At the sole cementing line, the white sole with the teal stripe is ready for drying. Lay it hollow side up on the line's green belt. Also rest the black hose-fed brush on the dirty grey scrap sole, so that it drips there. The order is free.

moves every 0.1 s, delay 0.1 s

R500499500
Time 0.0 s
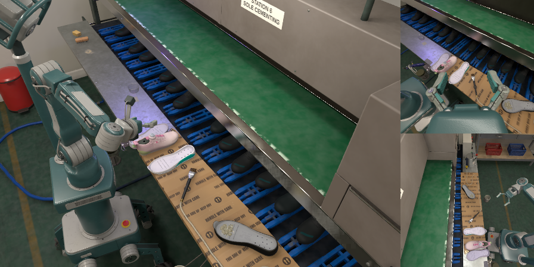C543 R455687469539541583592486464070

R501504500
R504512501498500501494
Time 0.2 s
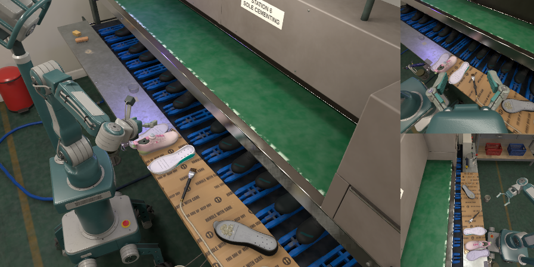C543 R455687469539541582592486463070

R509525502496500503500
R514539503494500504494
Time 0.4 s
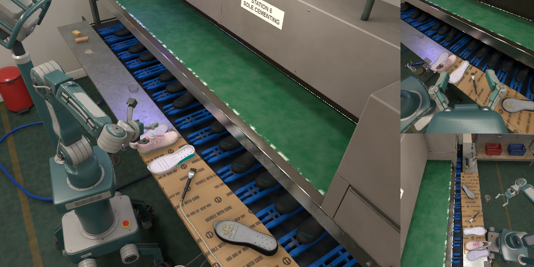C543 R456690470539542582592487464065

R517546504493500505500
R517548504492499505496
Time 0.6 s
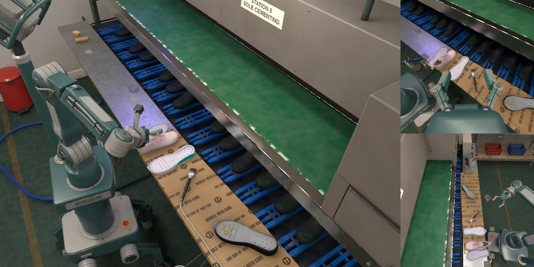C543 R460701471537548580593488464059

R517548503491499504500
R517549503491499504495
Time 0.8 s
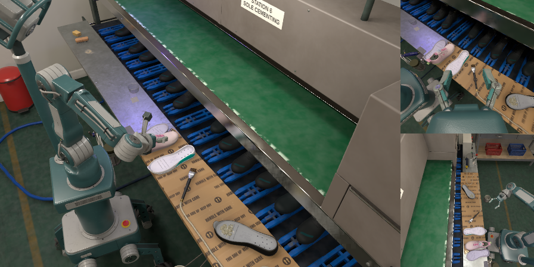C543 R464712471534554577593490466056

R517548504491498505500
R517548504490498505496
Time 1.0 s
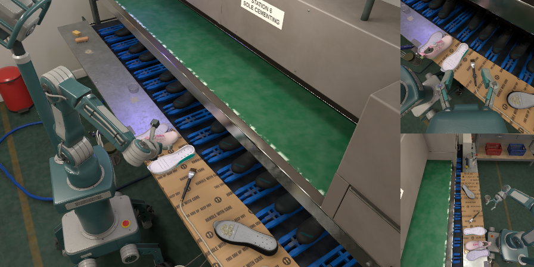C543 R467721472532559574594490467051

R516548503488498504500
R516548503487497504495
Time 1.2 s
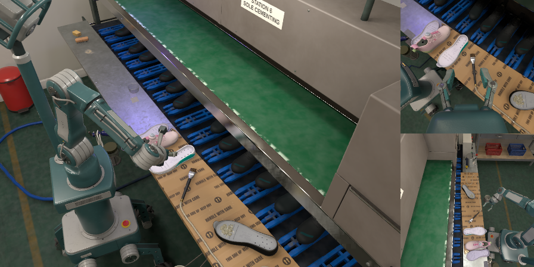C543 R472735473527567569595492470047

R517548503487497504500
R517548503487498504496
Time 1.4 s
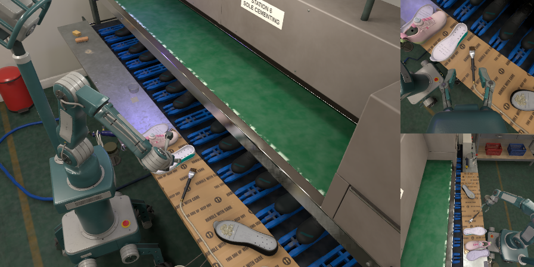C543 R476746474523574563596493473042

R517547503489499503500
R517547503492499503500
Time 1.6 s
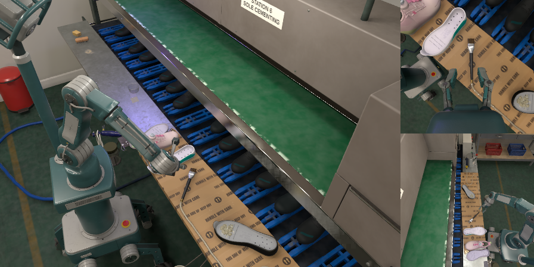C543 R480757474520580556597494475039

R516548504494500503500
R513548506495502504500
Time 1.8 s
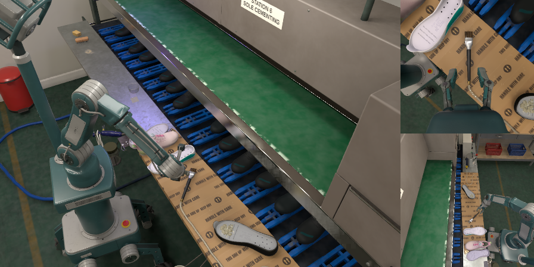C543 R484768475517584552597495477039

R508542507497502504500
R503531507498501503497
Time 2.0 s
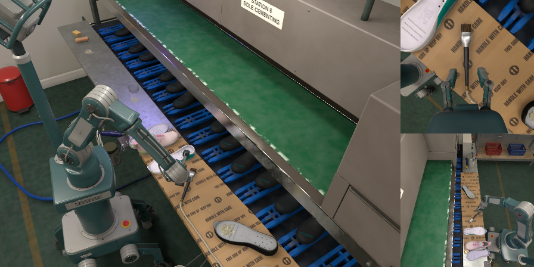C543 R487779476514586549597498475039

R500519505499501502500
hold
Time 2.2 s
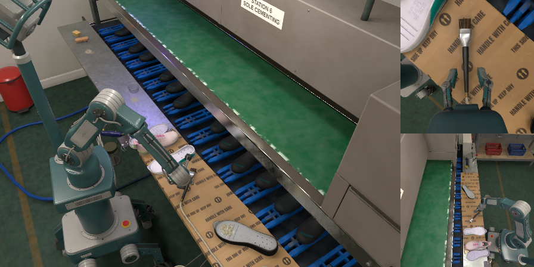C543 R488785478513587548597500475036

hold
R499498500
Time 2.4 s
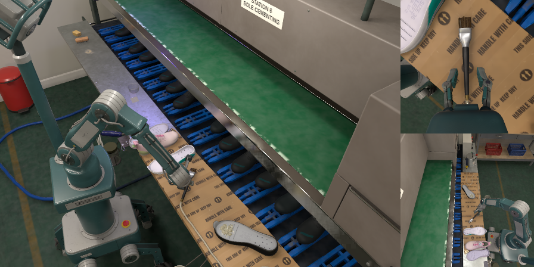C543 R488786478513587548597500475036

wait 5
R498496500
hold
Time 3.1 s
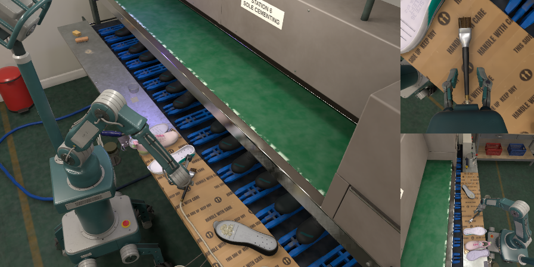C543 R488786478513587548597500474036

hold
R499500501
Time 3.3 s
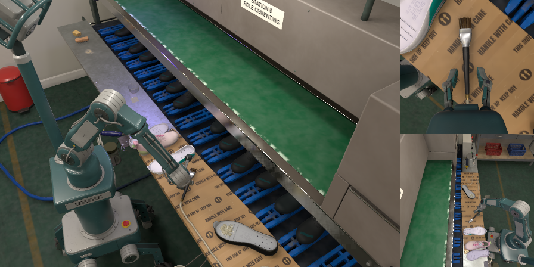C543 R488786478513587548597500474036

R499506504500501500500
R499512508500502500496
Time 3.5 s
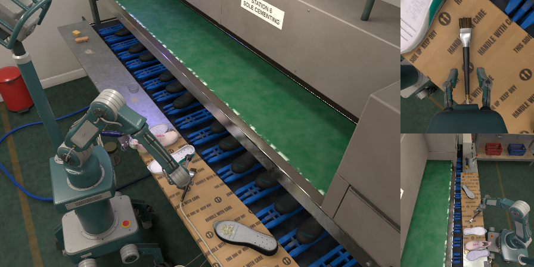C543 R488786478513587548597500474036

R500515510
R501514510500501499496
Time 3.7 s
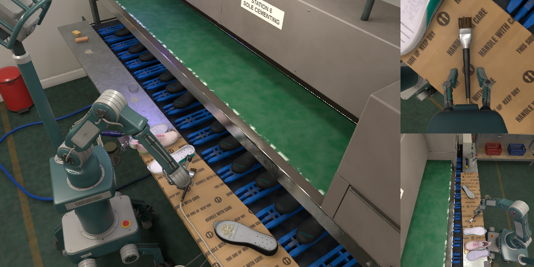C543 R488789480513587548596500473034

R501511507
R500507504500500500500
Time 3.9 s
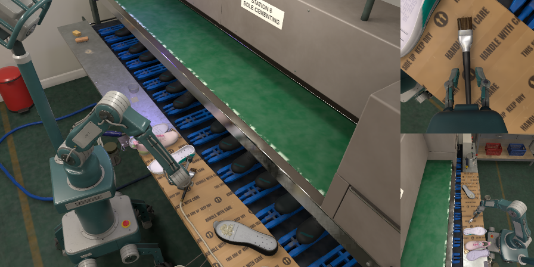C543 R488793482514587548596500472030

hold
R499499501
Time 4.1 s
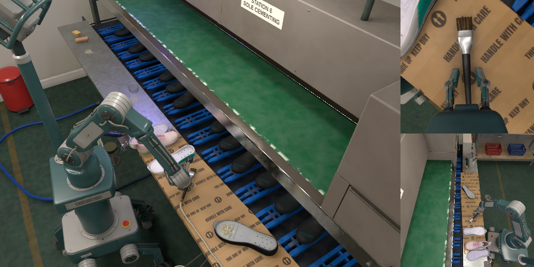C543 R488795483514587548596500472030

R499498500500500500470
hold
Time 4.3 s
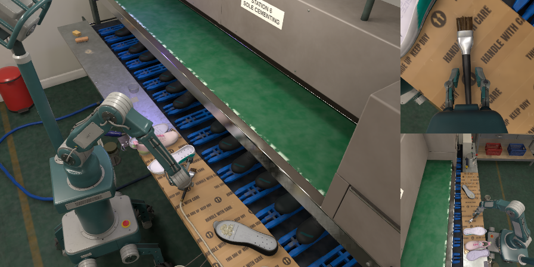C543 R488795483514587548596500472030

hold
hold
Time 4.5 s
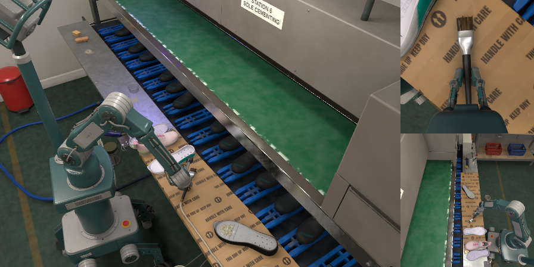C543 R488795483514587548596500472015

hold
hold
R500484500
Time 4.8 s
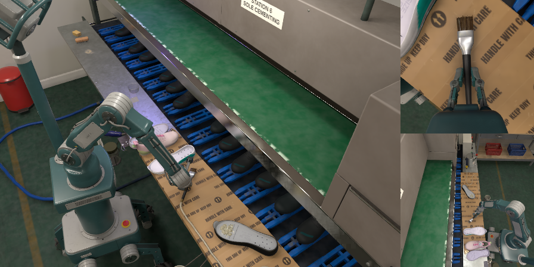C543 R488795483514587548596500472014

R502470499500503500500
R511461495501511501500
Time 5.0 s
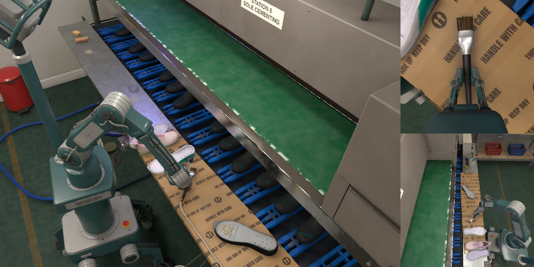C543 R489792483514587548596500472014

R521459490502519502500
R527464484502523503500
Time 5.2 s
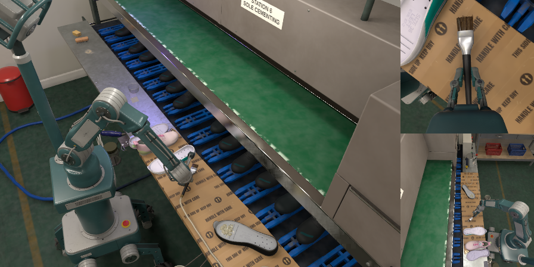C543 R491784482517586547594501465014

R530471479502526504500
R532479473503527504500
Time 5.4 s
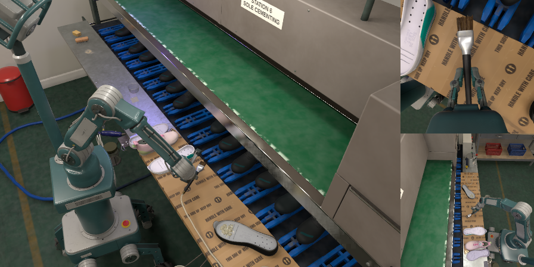C543 R497776479523586545586504449014

R533487468502527504500
R533494463502527504500
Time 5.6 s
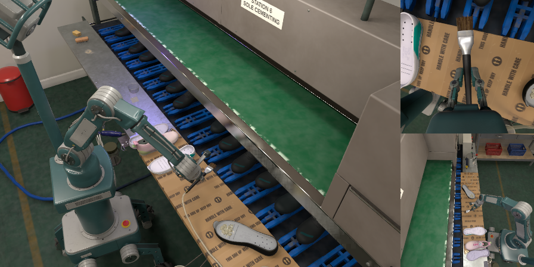C543 R504772473529586542574508433014

R533497460502527504500
R533499459502527503500
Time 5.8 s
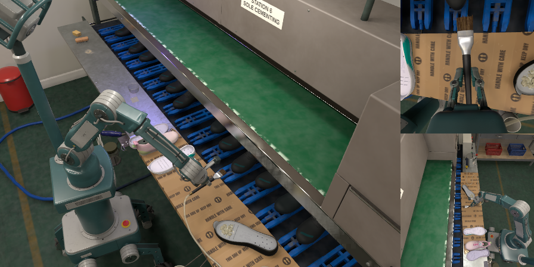C543 R510770467532587538562511422014

R533499459502527502500
R533499459503527501500
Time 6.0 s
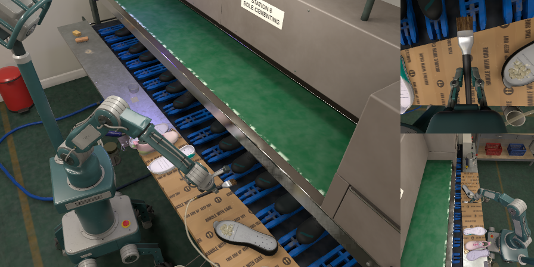C543 R519770456538587531540515410014

R533500459504527500500
R531504460503526500500
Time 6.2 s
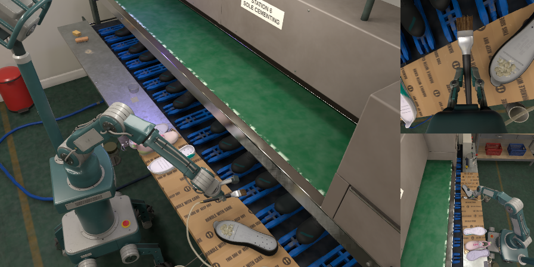C543 R527770446543587525520518404014

R528510459503527501500
R524516461503527501500
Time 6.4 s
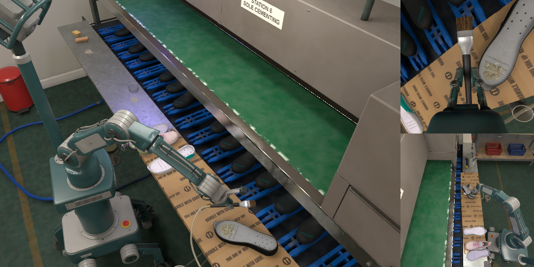C543 R532771440546586521506521402014

R520521464503525501500
R514518472502519500500
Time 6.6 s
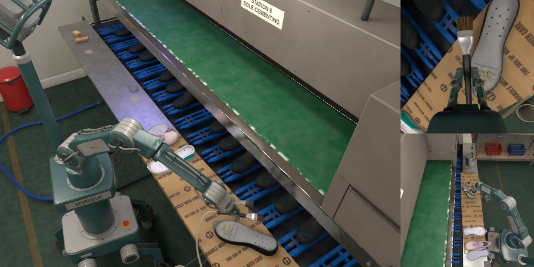C543 R538774430548587514485523404014

R508512482501513500500
R503505492500507500500
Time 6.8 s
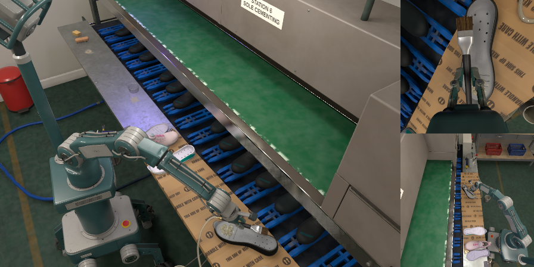C543 R543780422549587507466526410014

R500501498
hold
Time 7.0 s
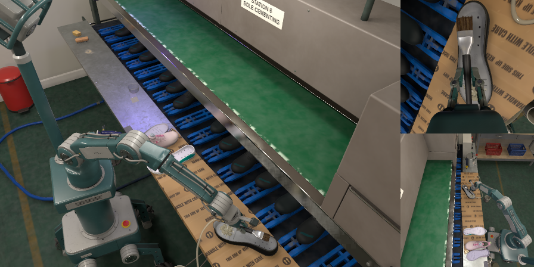C543 R544781419549587504461526412014

hold
hold
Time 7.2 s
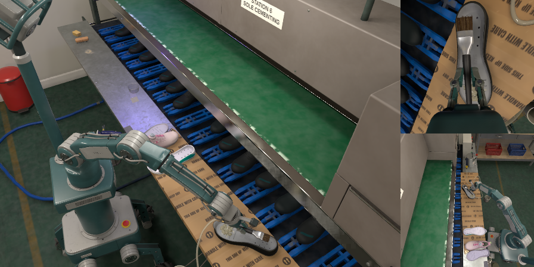C543 R544781419549587504461526412014

hold
hold
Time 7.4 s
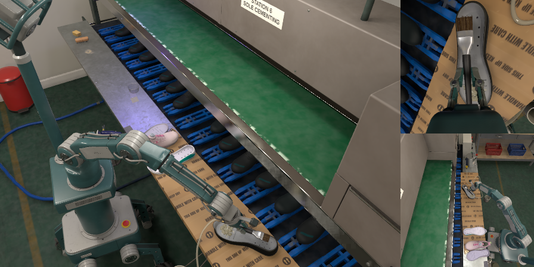C543 R544781419549587504461526412014

R499498501
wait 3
R499503501
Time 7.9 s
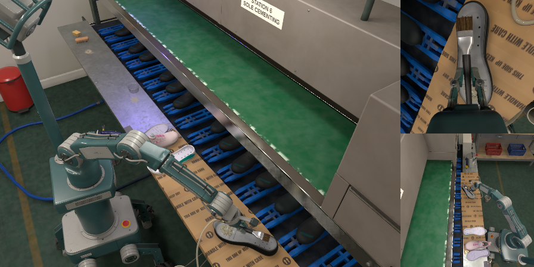C543 R544781419549587504461526412014

R498509501
R498513501
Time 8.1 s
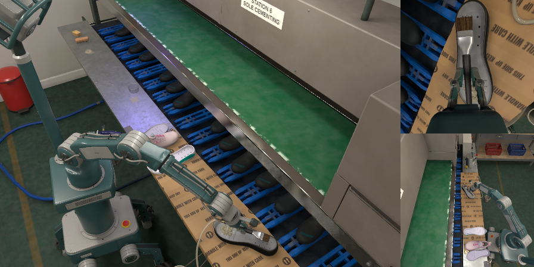C543 R544783419549587504461526412014

R499512500
R499508500
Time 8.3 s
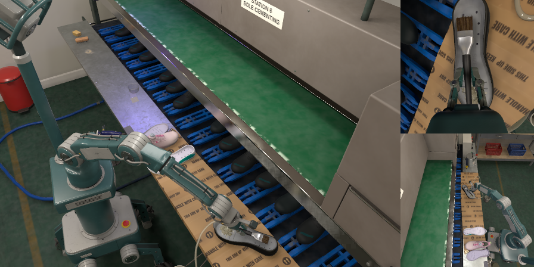C543 R544786420549587504461526412014

R499504500
hold
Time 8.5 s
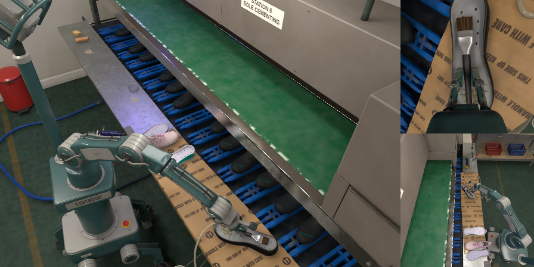C543 R544788419549587504461526412014

hold
hold
R499499501500500500513
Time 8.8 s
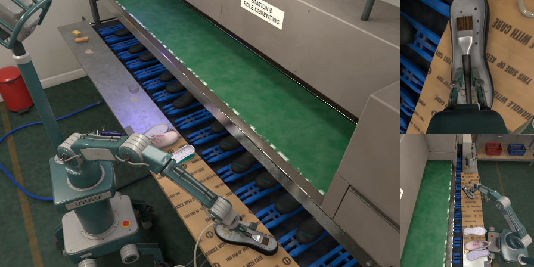C543 R544789419549587504461526412014

hold
hold
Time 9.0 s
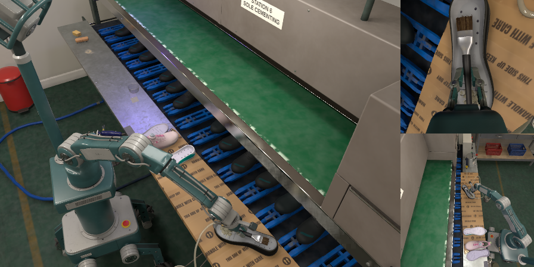C543 R544789419549587504461526412017

hold
hold
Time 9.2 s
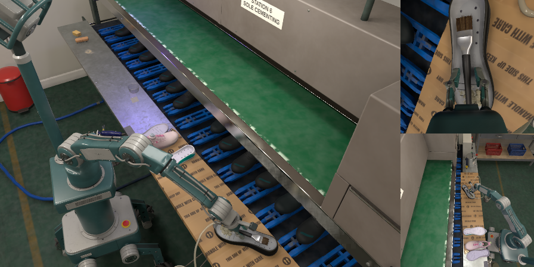C543 R544789420549587504461526412027

hold
R497491500
R495484500
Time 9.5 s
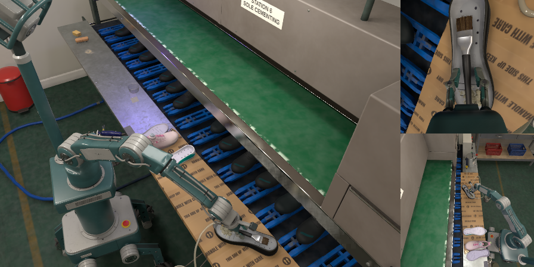C543 R544789420549587504461526412027

R491475503500499500500
R486470508500497500506
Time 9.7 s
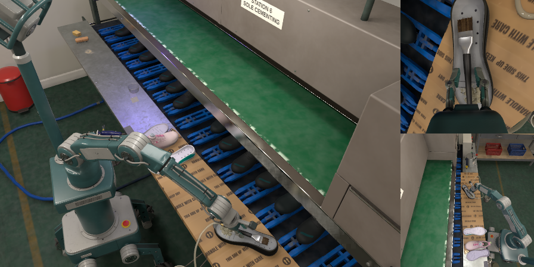C543 R543786419549587504461526412027

R481472518499495499500
R476478529499492500512
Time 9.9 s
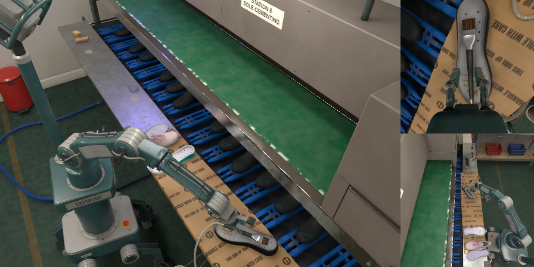C543 R541781420549587504462526411027

R473482537498490500500
R471485541498489499507
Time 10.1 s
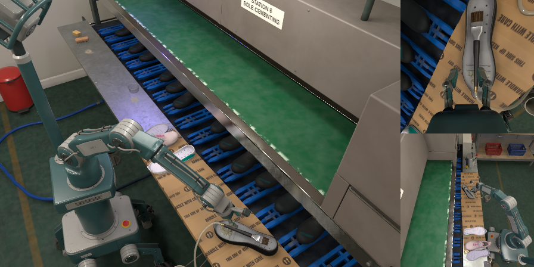C543 R537776425550587506466525409035

R470488543497488499500
R469488543497487499507
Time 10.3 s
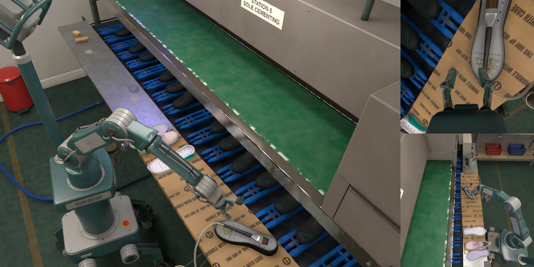C543 R529772436550586509476524406045

R469490543497488498500
R469492544497488498506
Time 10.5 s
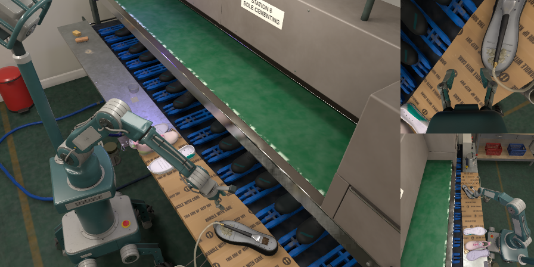C543 R523770446550586511485521403051

R470494544497488499500
R470495543497488499506
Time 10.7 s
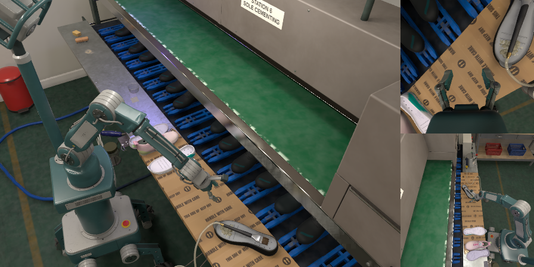C543 R516769455550586513494519402057

R469497544498488498500
R469498544498488498505
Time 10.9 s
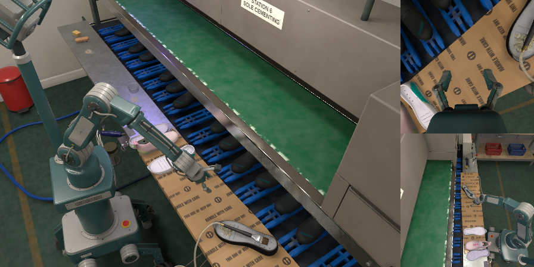C543 R510768465550585516503516401062

R470499543497488498500
R470499543497487498503
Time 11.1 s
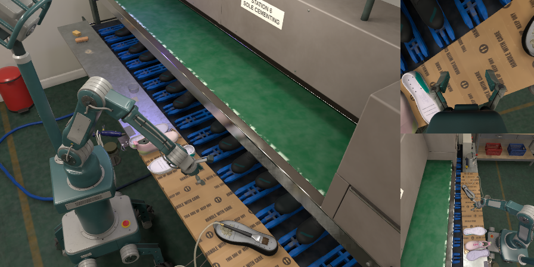C543 R503768475550585518512514402067

R469500544497487498500
R469501543497487497500
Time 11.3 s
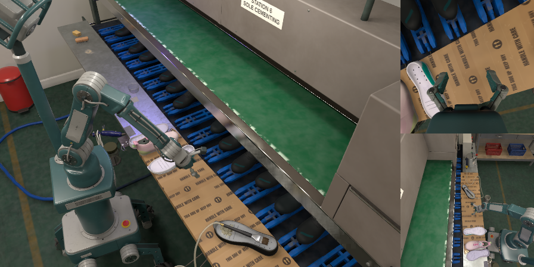C543 R497768485549585521522511403070

R469502543498486497500
R469502543498486497500
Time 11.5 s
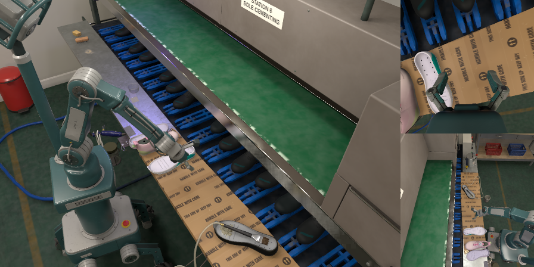C543 R490769494549584523531508405070

R470503543497485496500
R471505542496485497500
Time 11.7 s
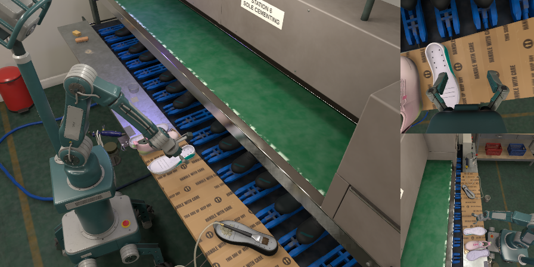C543 R484770504548583527541505409070

R478512536496487499500
R486520529496489500500
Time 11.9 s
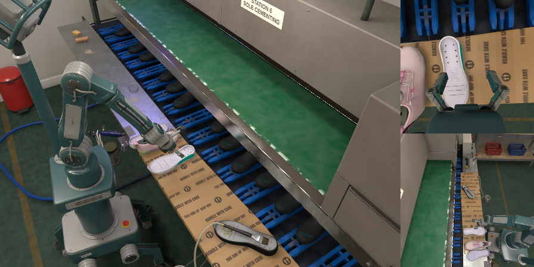C543 R479770511548583529549502413070

R494525517497493502500
R501523507498496503500
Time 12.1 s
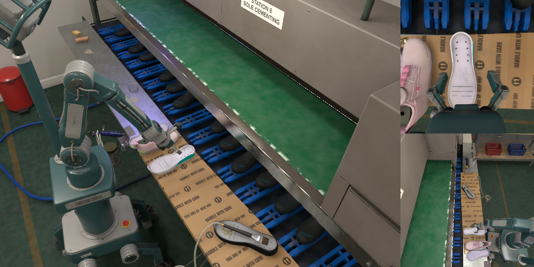C543 R475774519545584530557499418070

R503514502
hold
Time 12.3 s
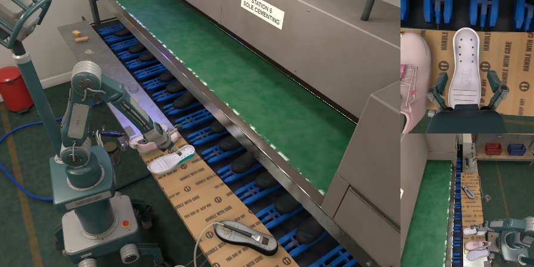C543 R474781522542586530561498421070

hold
hold
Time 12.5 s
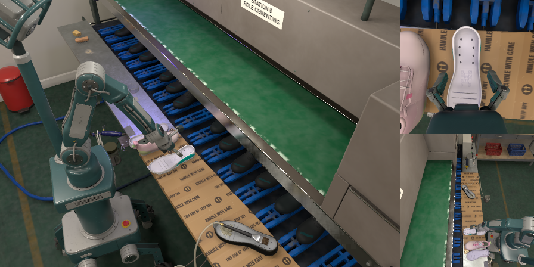C543 R475783523541586530561498421070

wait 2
R500498498
hold
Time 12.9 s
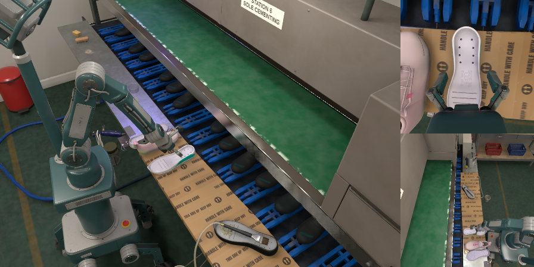C543 R475783523541586530562498421070

hold
hold
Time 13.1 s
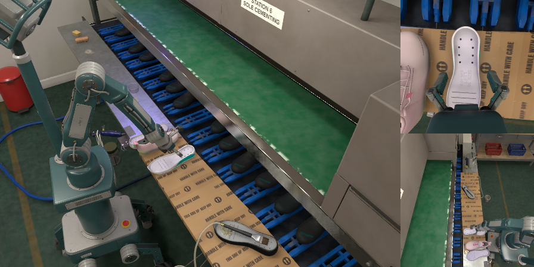C543 R475782522541586530562498421070

R502504502500501501500
R504510505499502503500
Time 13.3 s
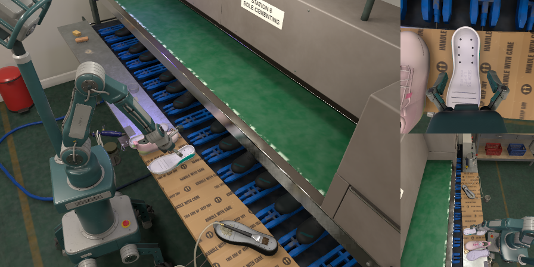C543 R475782522541586530562498421070

R505515507499502503500
R507517507500502503500
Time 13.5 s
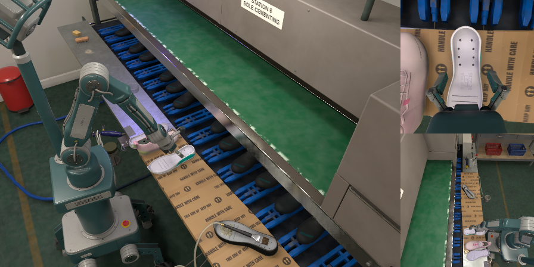C543 R476786524540587529560499420070

R507518506
R506515505
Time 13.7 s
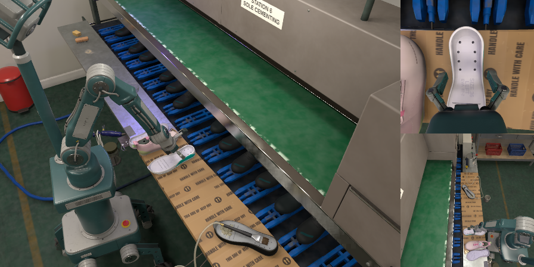C543 R478790526538588528559501419070

R505511503499500500500
R503506502
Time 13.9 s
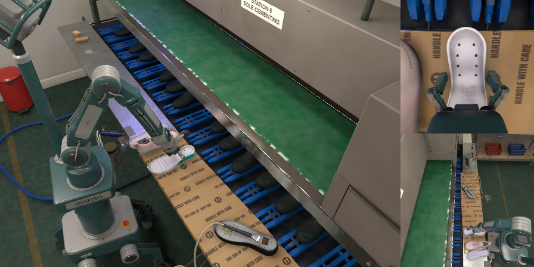C543 R479793527538588528559501419070

R501502501
hold
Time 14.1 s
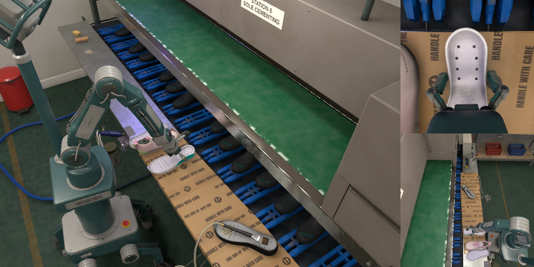C543 R480795527538589527559500419070

R499498499
R499498499500500500468
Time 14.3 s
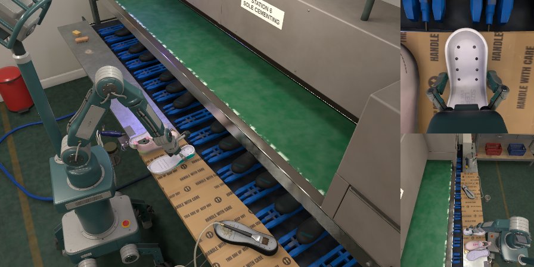C543 R480795527538588527559500419070

hold
hold
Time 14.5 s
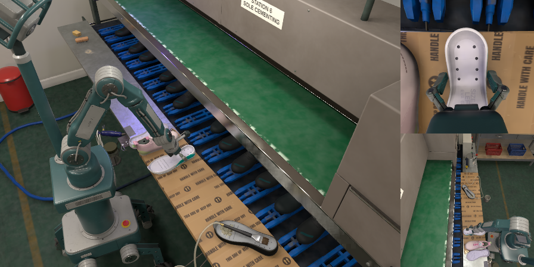C543 R480795527538589527559500419068

hold
hold
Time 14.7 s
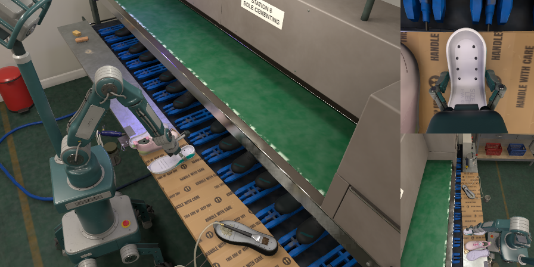C543 R480795527538589527559500419062

hold
hold
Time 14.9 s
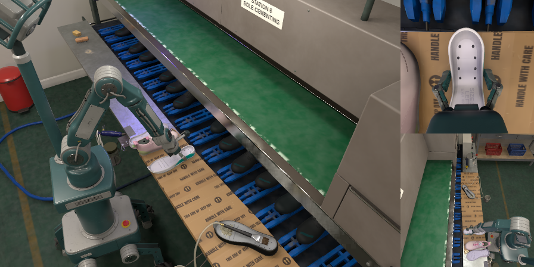C543 R480795527538588527559500419058

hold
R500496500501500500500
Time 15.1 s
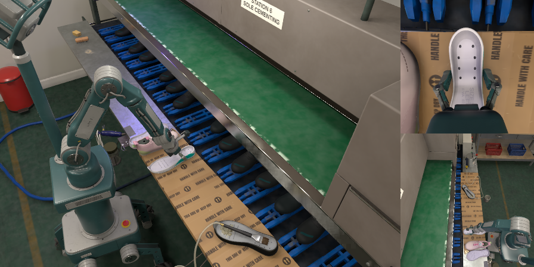C543 R480795527538588527559499419056

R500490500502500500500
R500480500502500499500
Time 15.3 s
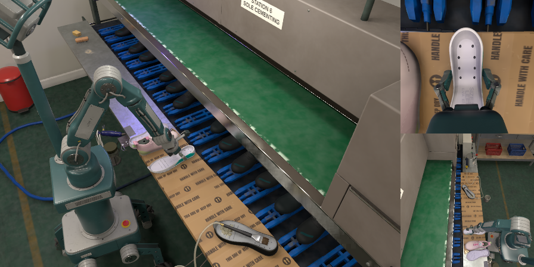C543 R480794527538588527559500419055

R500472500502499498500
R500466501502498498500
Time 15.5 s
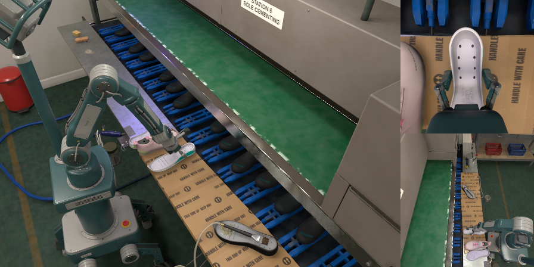C543 R480789527539587529559501419056

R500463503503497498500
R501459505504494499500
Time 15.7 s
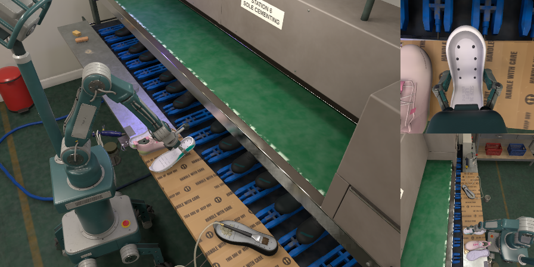C543 R480781528540586532561501421058

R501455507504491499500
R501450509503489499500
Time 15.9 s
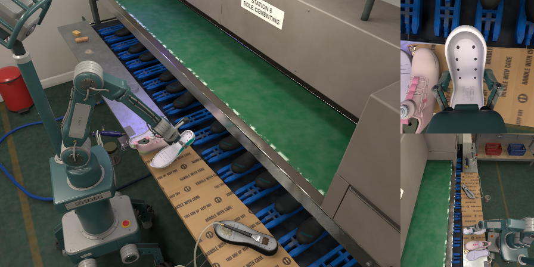C543 R481772529538585536565503424060

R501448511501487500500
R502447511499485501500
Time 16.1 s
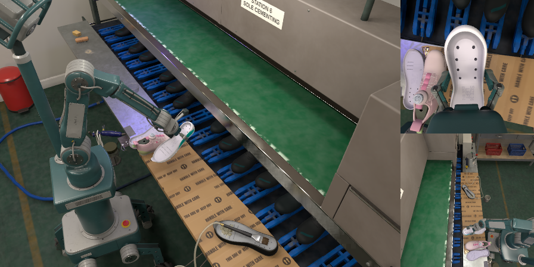C543 R481761532536584541572504430061

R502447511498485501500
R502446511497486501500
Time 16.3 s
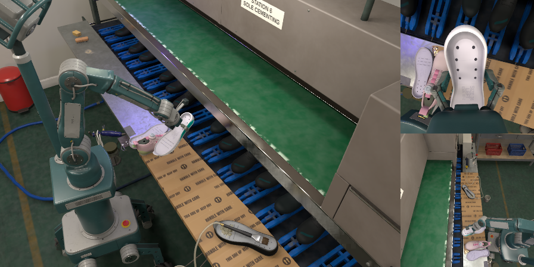C543 R481750534530585543579503439062

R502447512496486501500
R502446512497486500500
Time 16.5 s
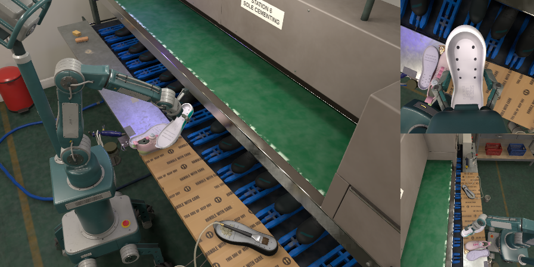C543 R482738537525586544585502447058

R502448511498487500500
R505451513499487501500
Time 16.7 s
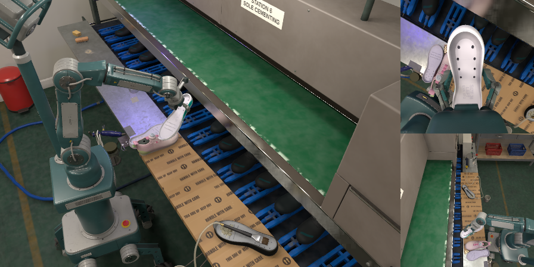C543 R482727539521587544590501457055

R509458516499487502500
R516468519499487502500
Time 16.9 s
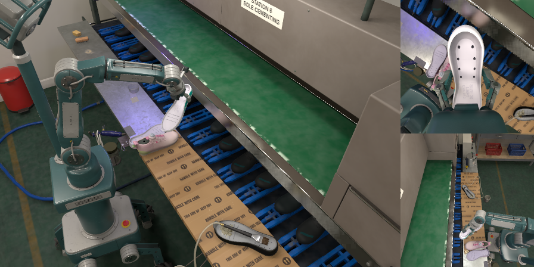C543 R483719542517588545593501463054

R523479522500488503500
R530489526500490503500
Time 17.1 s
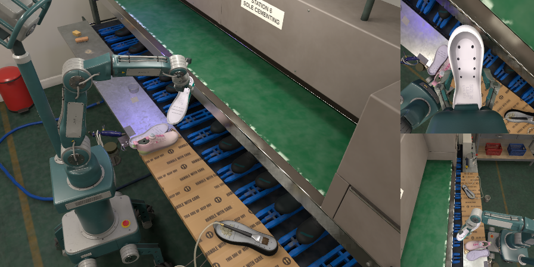C543 R486711546511589545596502473053

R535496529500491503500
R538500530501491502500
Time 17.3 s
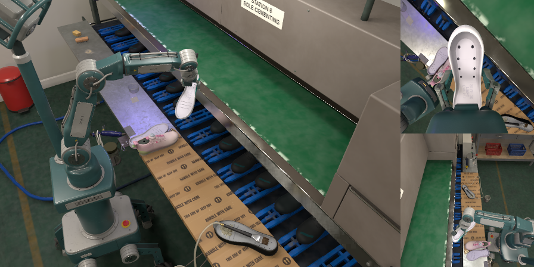C543 R495709553504589545598505482053

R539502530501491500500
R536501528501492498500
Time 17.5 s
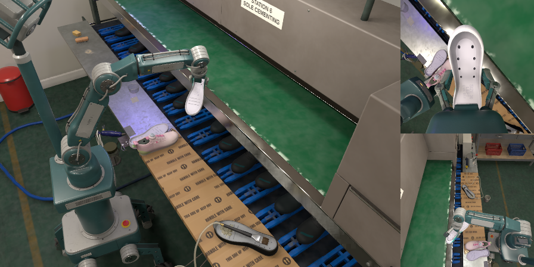C543 R503709560499589545599507489053

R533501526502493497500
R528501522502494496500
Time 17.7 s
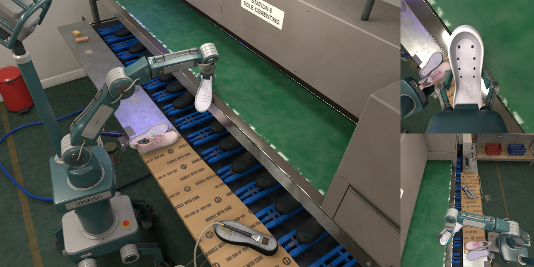C543 R511710566497589545600505495053

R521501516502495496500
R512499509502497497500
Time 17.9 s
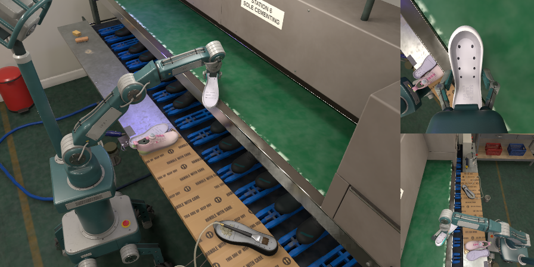C543 R517710571498589545600502500053

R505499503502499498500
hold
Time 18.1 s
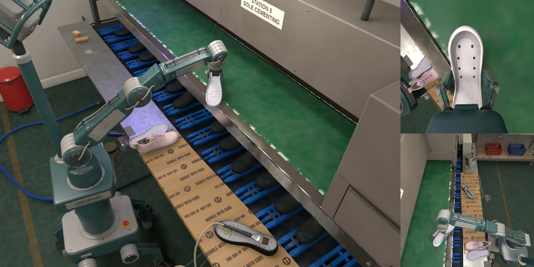C543 R519710572499589546600501501053

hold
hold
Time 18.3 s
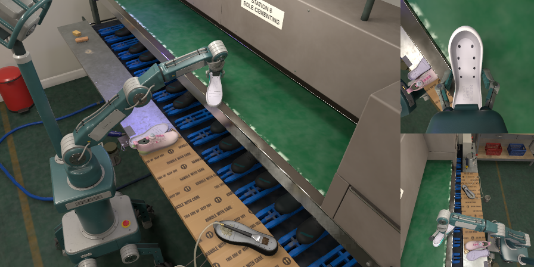C543 R520710572499589546600500501053

B503497503
B512488510
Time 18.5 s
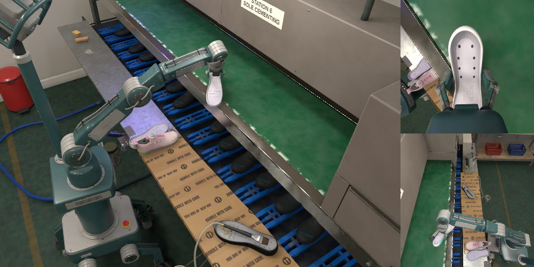C543 R520710572499589546600500501053

B523477519
B532468526
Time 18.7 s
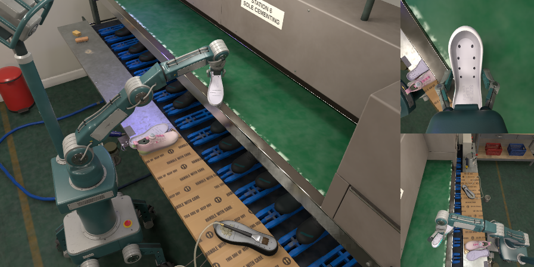C543 R522710575499589546600500503053

B537463531
B539462532
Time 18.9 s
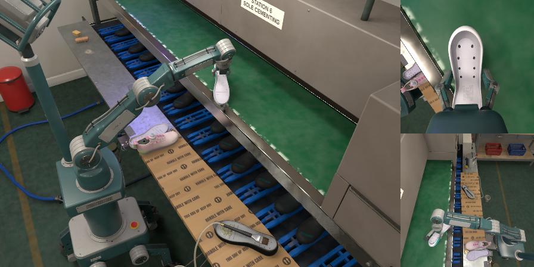C543 R528711576496588547600500508053

B536466530
B529473525
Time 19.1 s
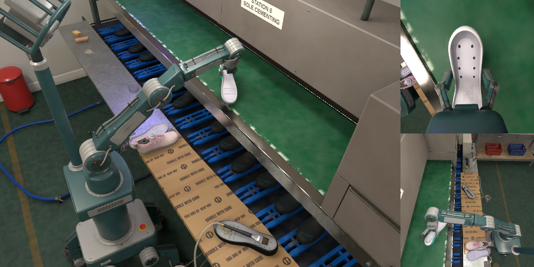C543 R536711579494588547599500513053

B519482517
B509493508
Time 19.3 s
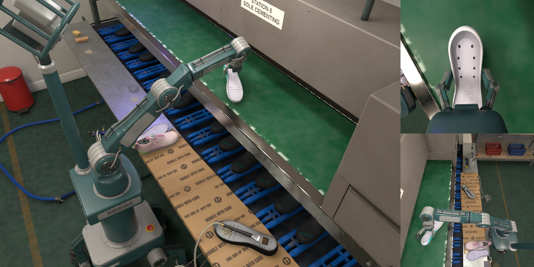C543 R540711581492588547599500516053

hold
hold
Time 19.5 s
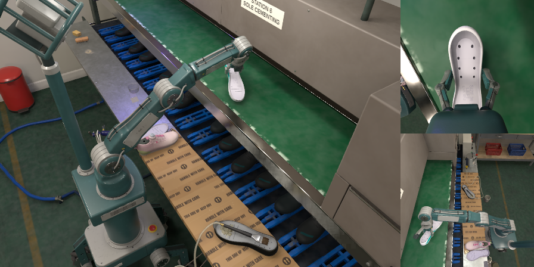C543 R541710582492588546599500517053

hold
hold
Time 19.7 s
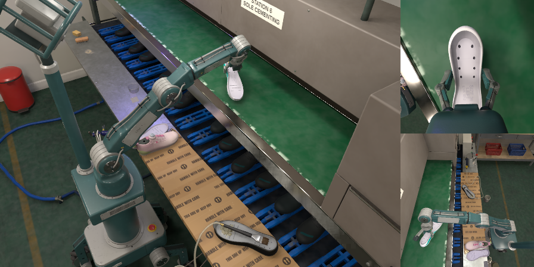C543 R540710584492588546599500517053

hold
R499498498
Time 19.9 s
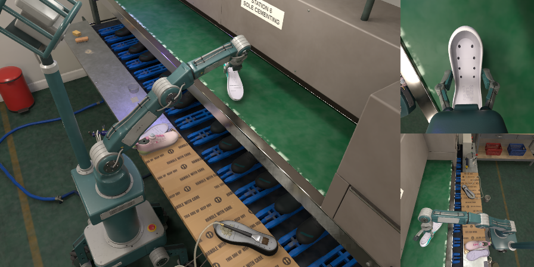C543 R540710583492588546599500517053

hold
hold
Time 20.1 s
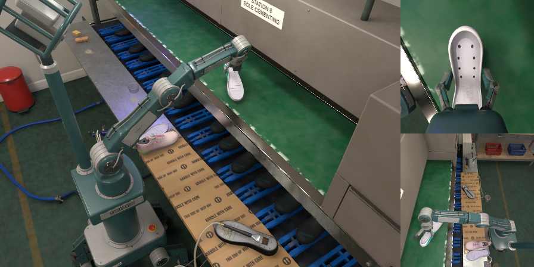C543 R540710583492588546599500517053

hold
R499505498
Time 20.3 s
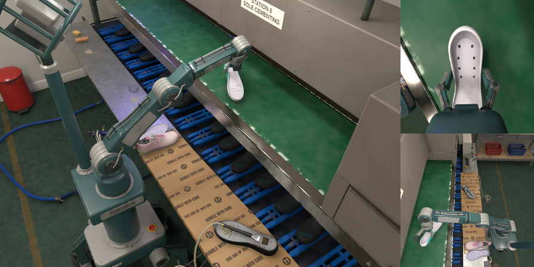C543 R540710583492588546599500517053

R499513498
R499517498
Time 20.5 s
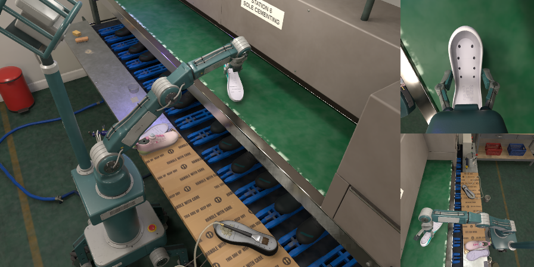C543 R540712583492588546599500517053

R499518499
R499513498
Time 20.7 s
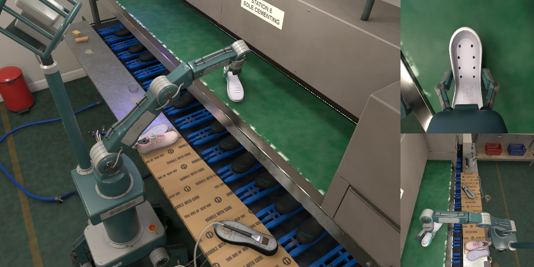C543 R540717583492588546599500517053

R499508498
hold
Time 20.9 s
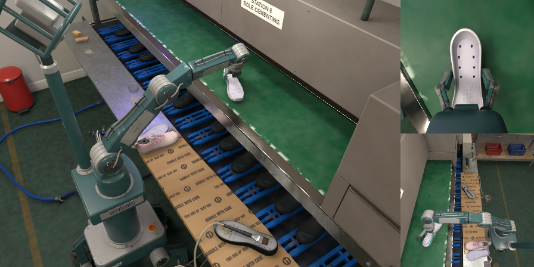C543 R540719583493588547599499517053

hold
R500503498500500501517
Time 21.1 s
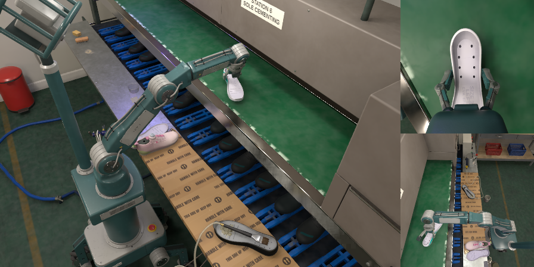C543 R540719583493588547599499517053

hold
hold
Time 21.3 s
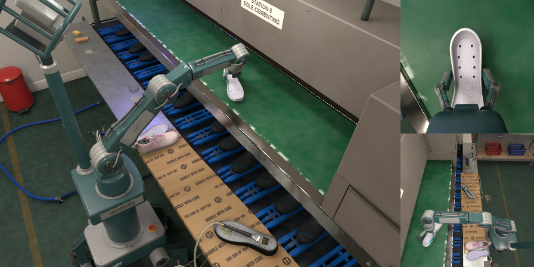C543 R540720583492588547599500517057

R499498499
R499497499
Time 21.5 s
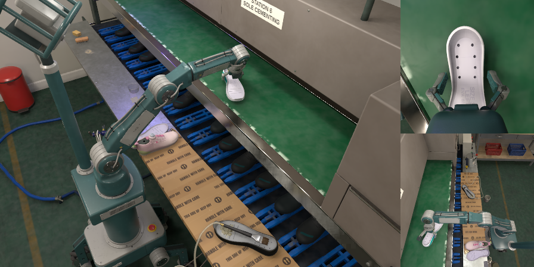C543 R540720583492588547599500517070

R499493498
R499488496
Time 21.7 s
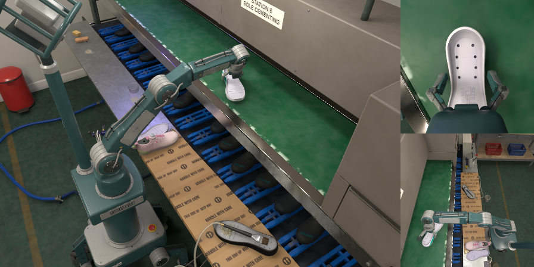C543 R540720583492588547599500517070

R499480493
R496473490500500501500
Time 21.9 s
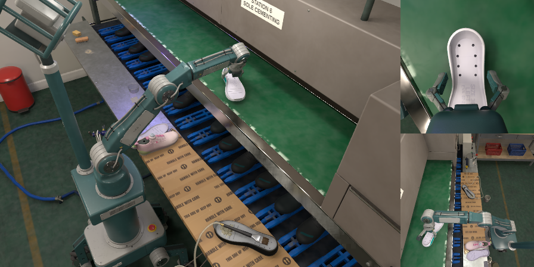C543 R540718582492588547599500517070

R487471485499500501500
R477473482499500502500
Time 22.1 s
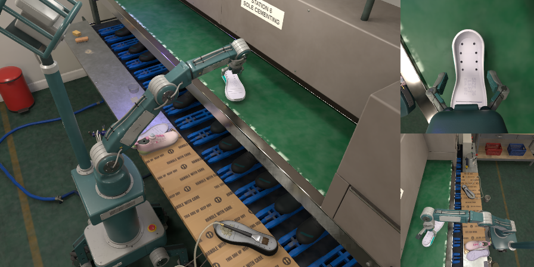C543 R539711580492588546599500517070

R469475479
R465477477
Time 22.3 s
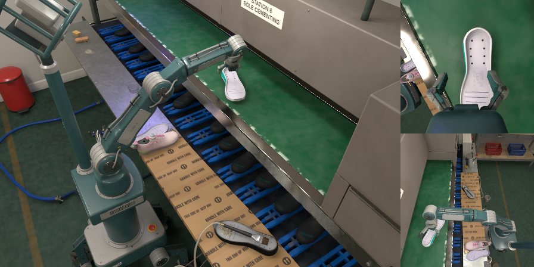C543 R534707577491588546599502517070

R463477477500500499500
R466479479
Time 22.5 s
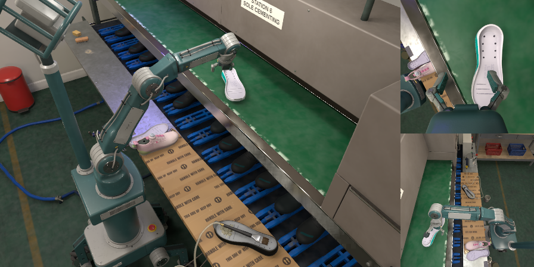C543 R525701571491588546599502517070

R474484484500500499500
R483489489
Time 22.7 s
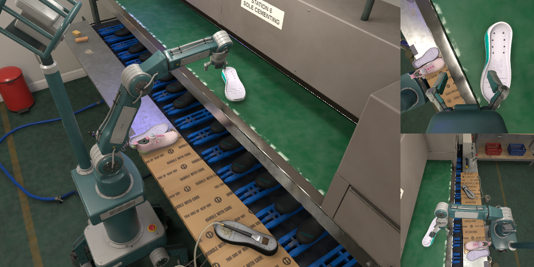C543 R518697567492588546599501517070

R492494494
hold
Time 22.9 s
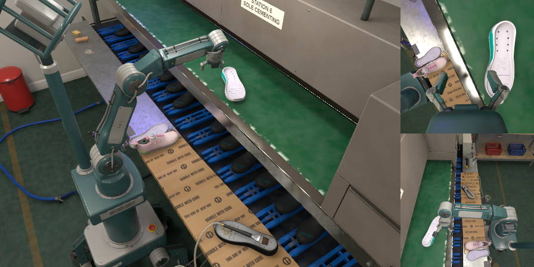C543 R515695565492588546599500517070

hold
hold
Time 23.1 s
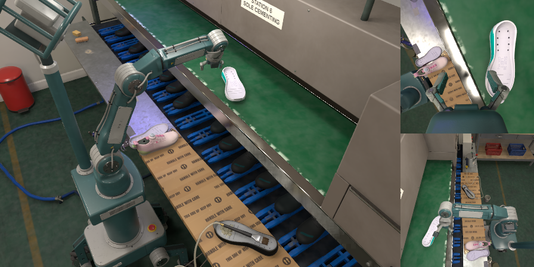C543 R515695565492588546599500517070

hold
hold
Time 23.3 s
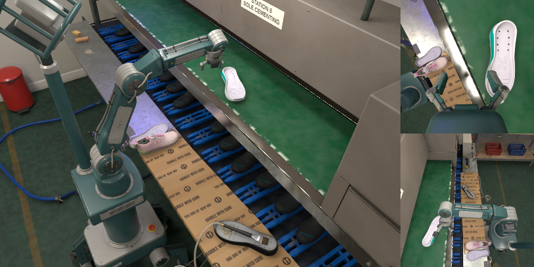C543 R515695565492588546599500517070

hold
hold
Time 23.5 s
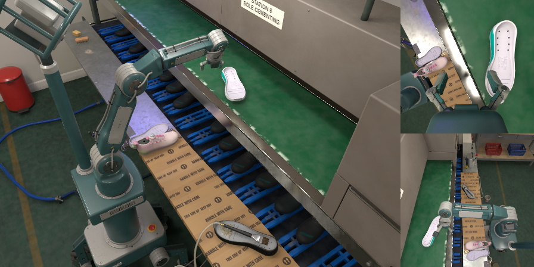C543 R515695565492588546599500517070

hold
hold
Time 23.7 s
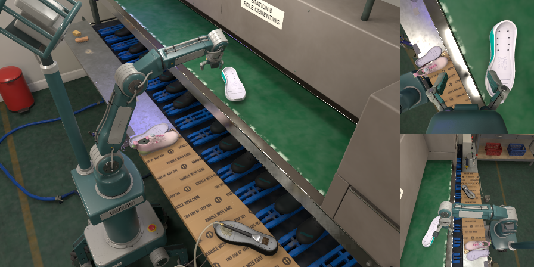C543 R515695565492588546599500517070

done
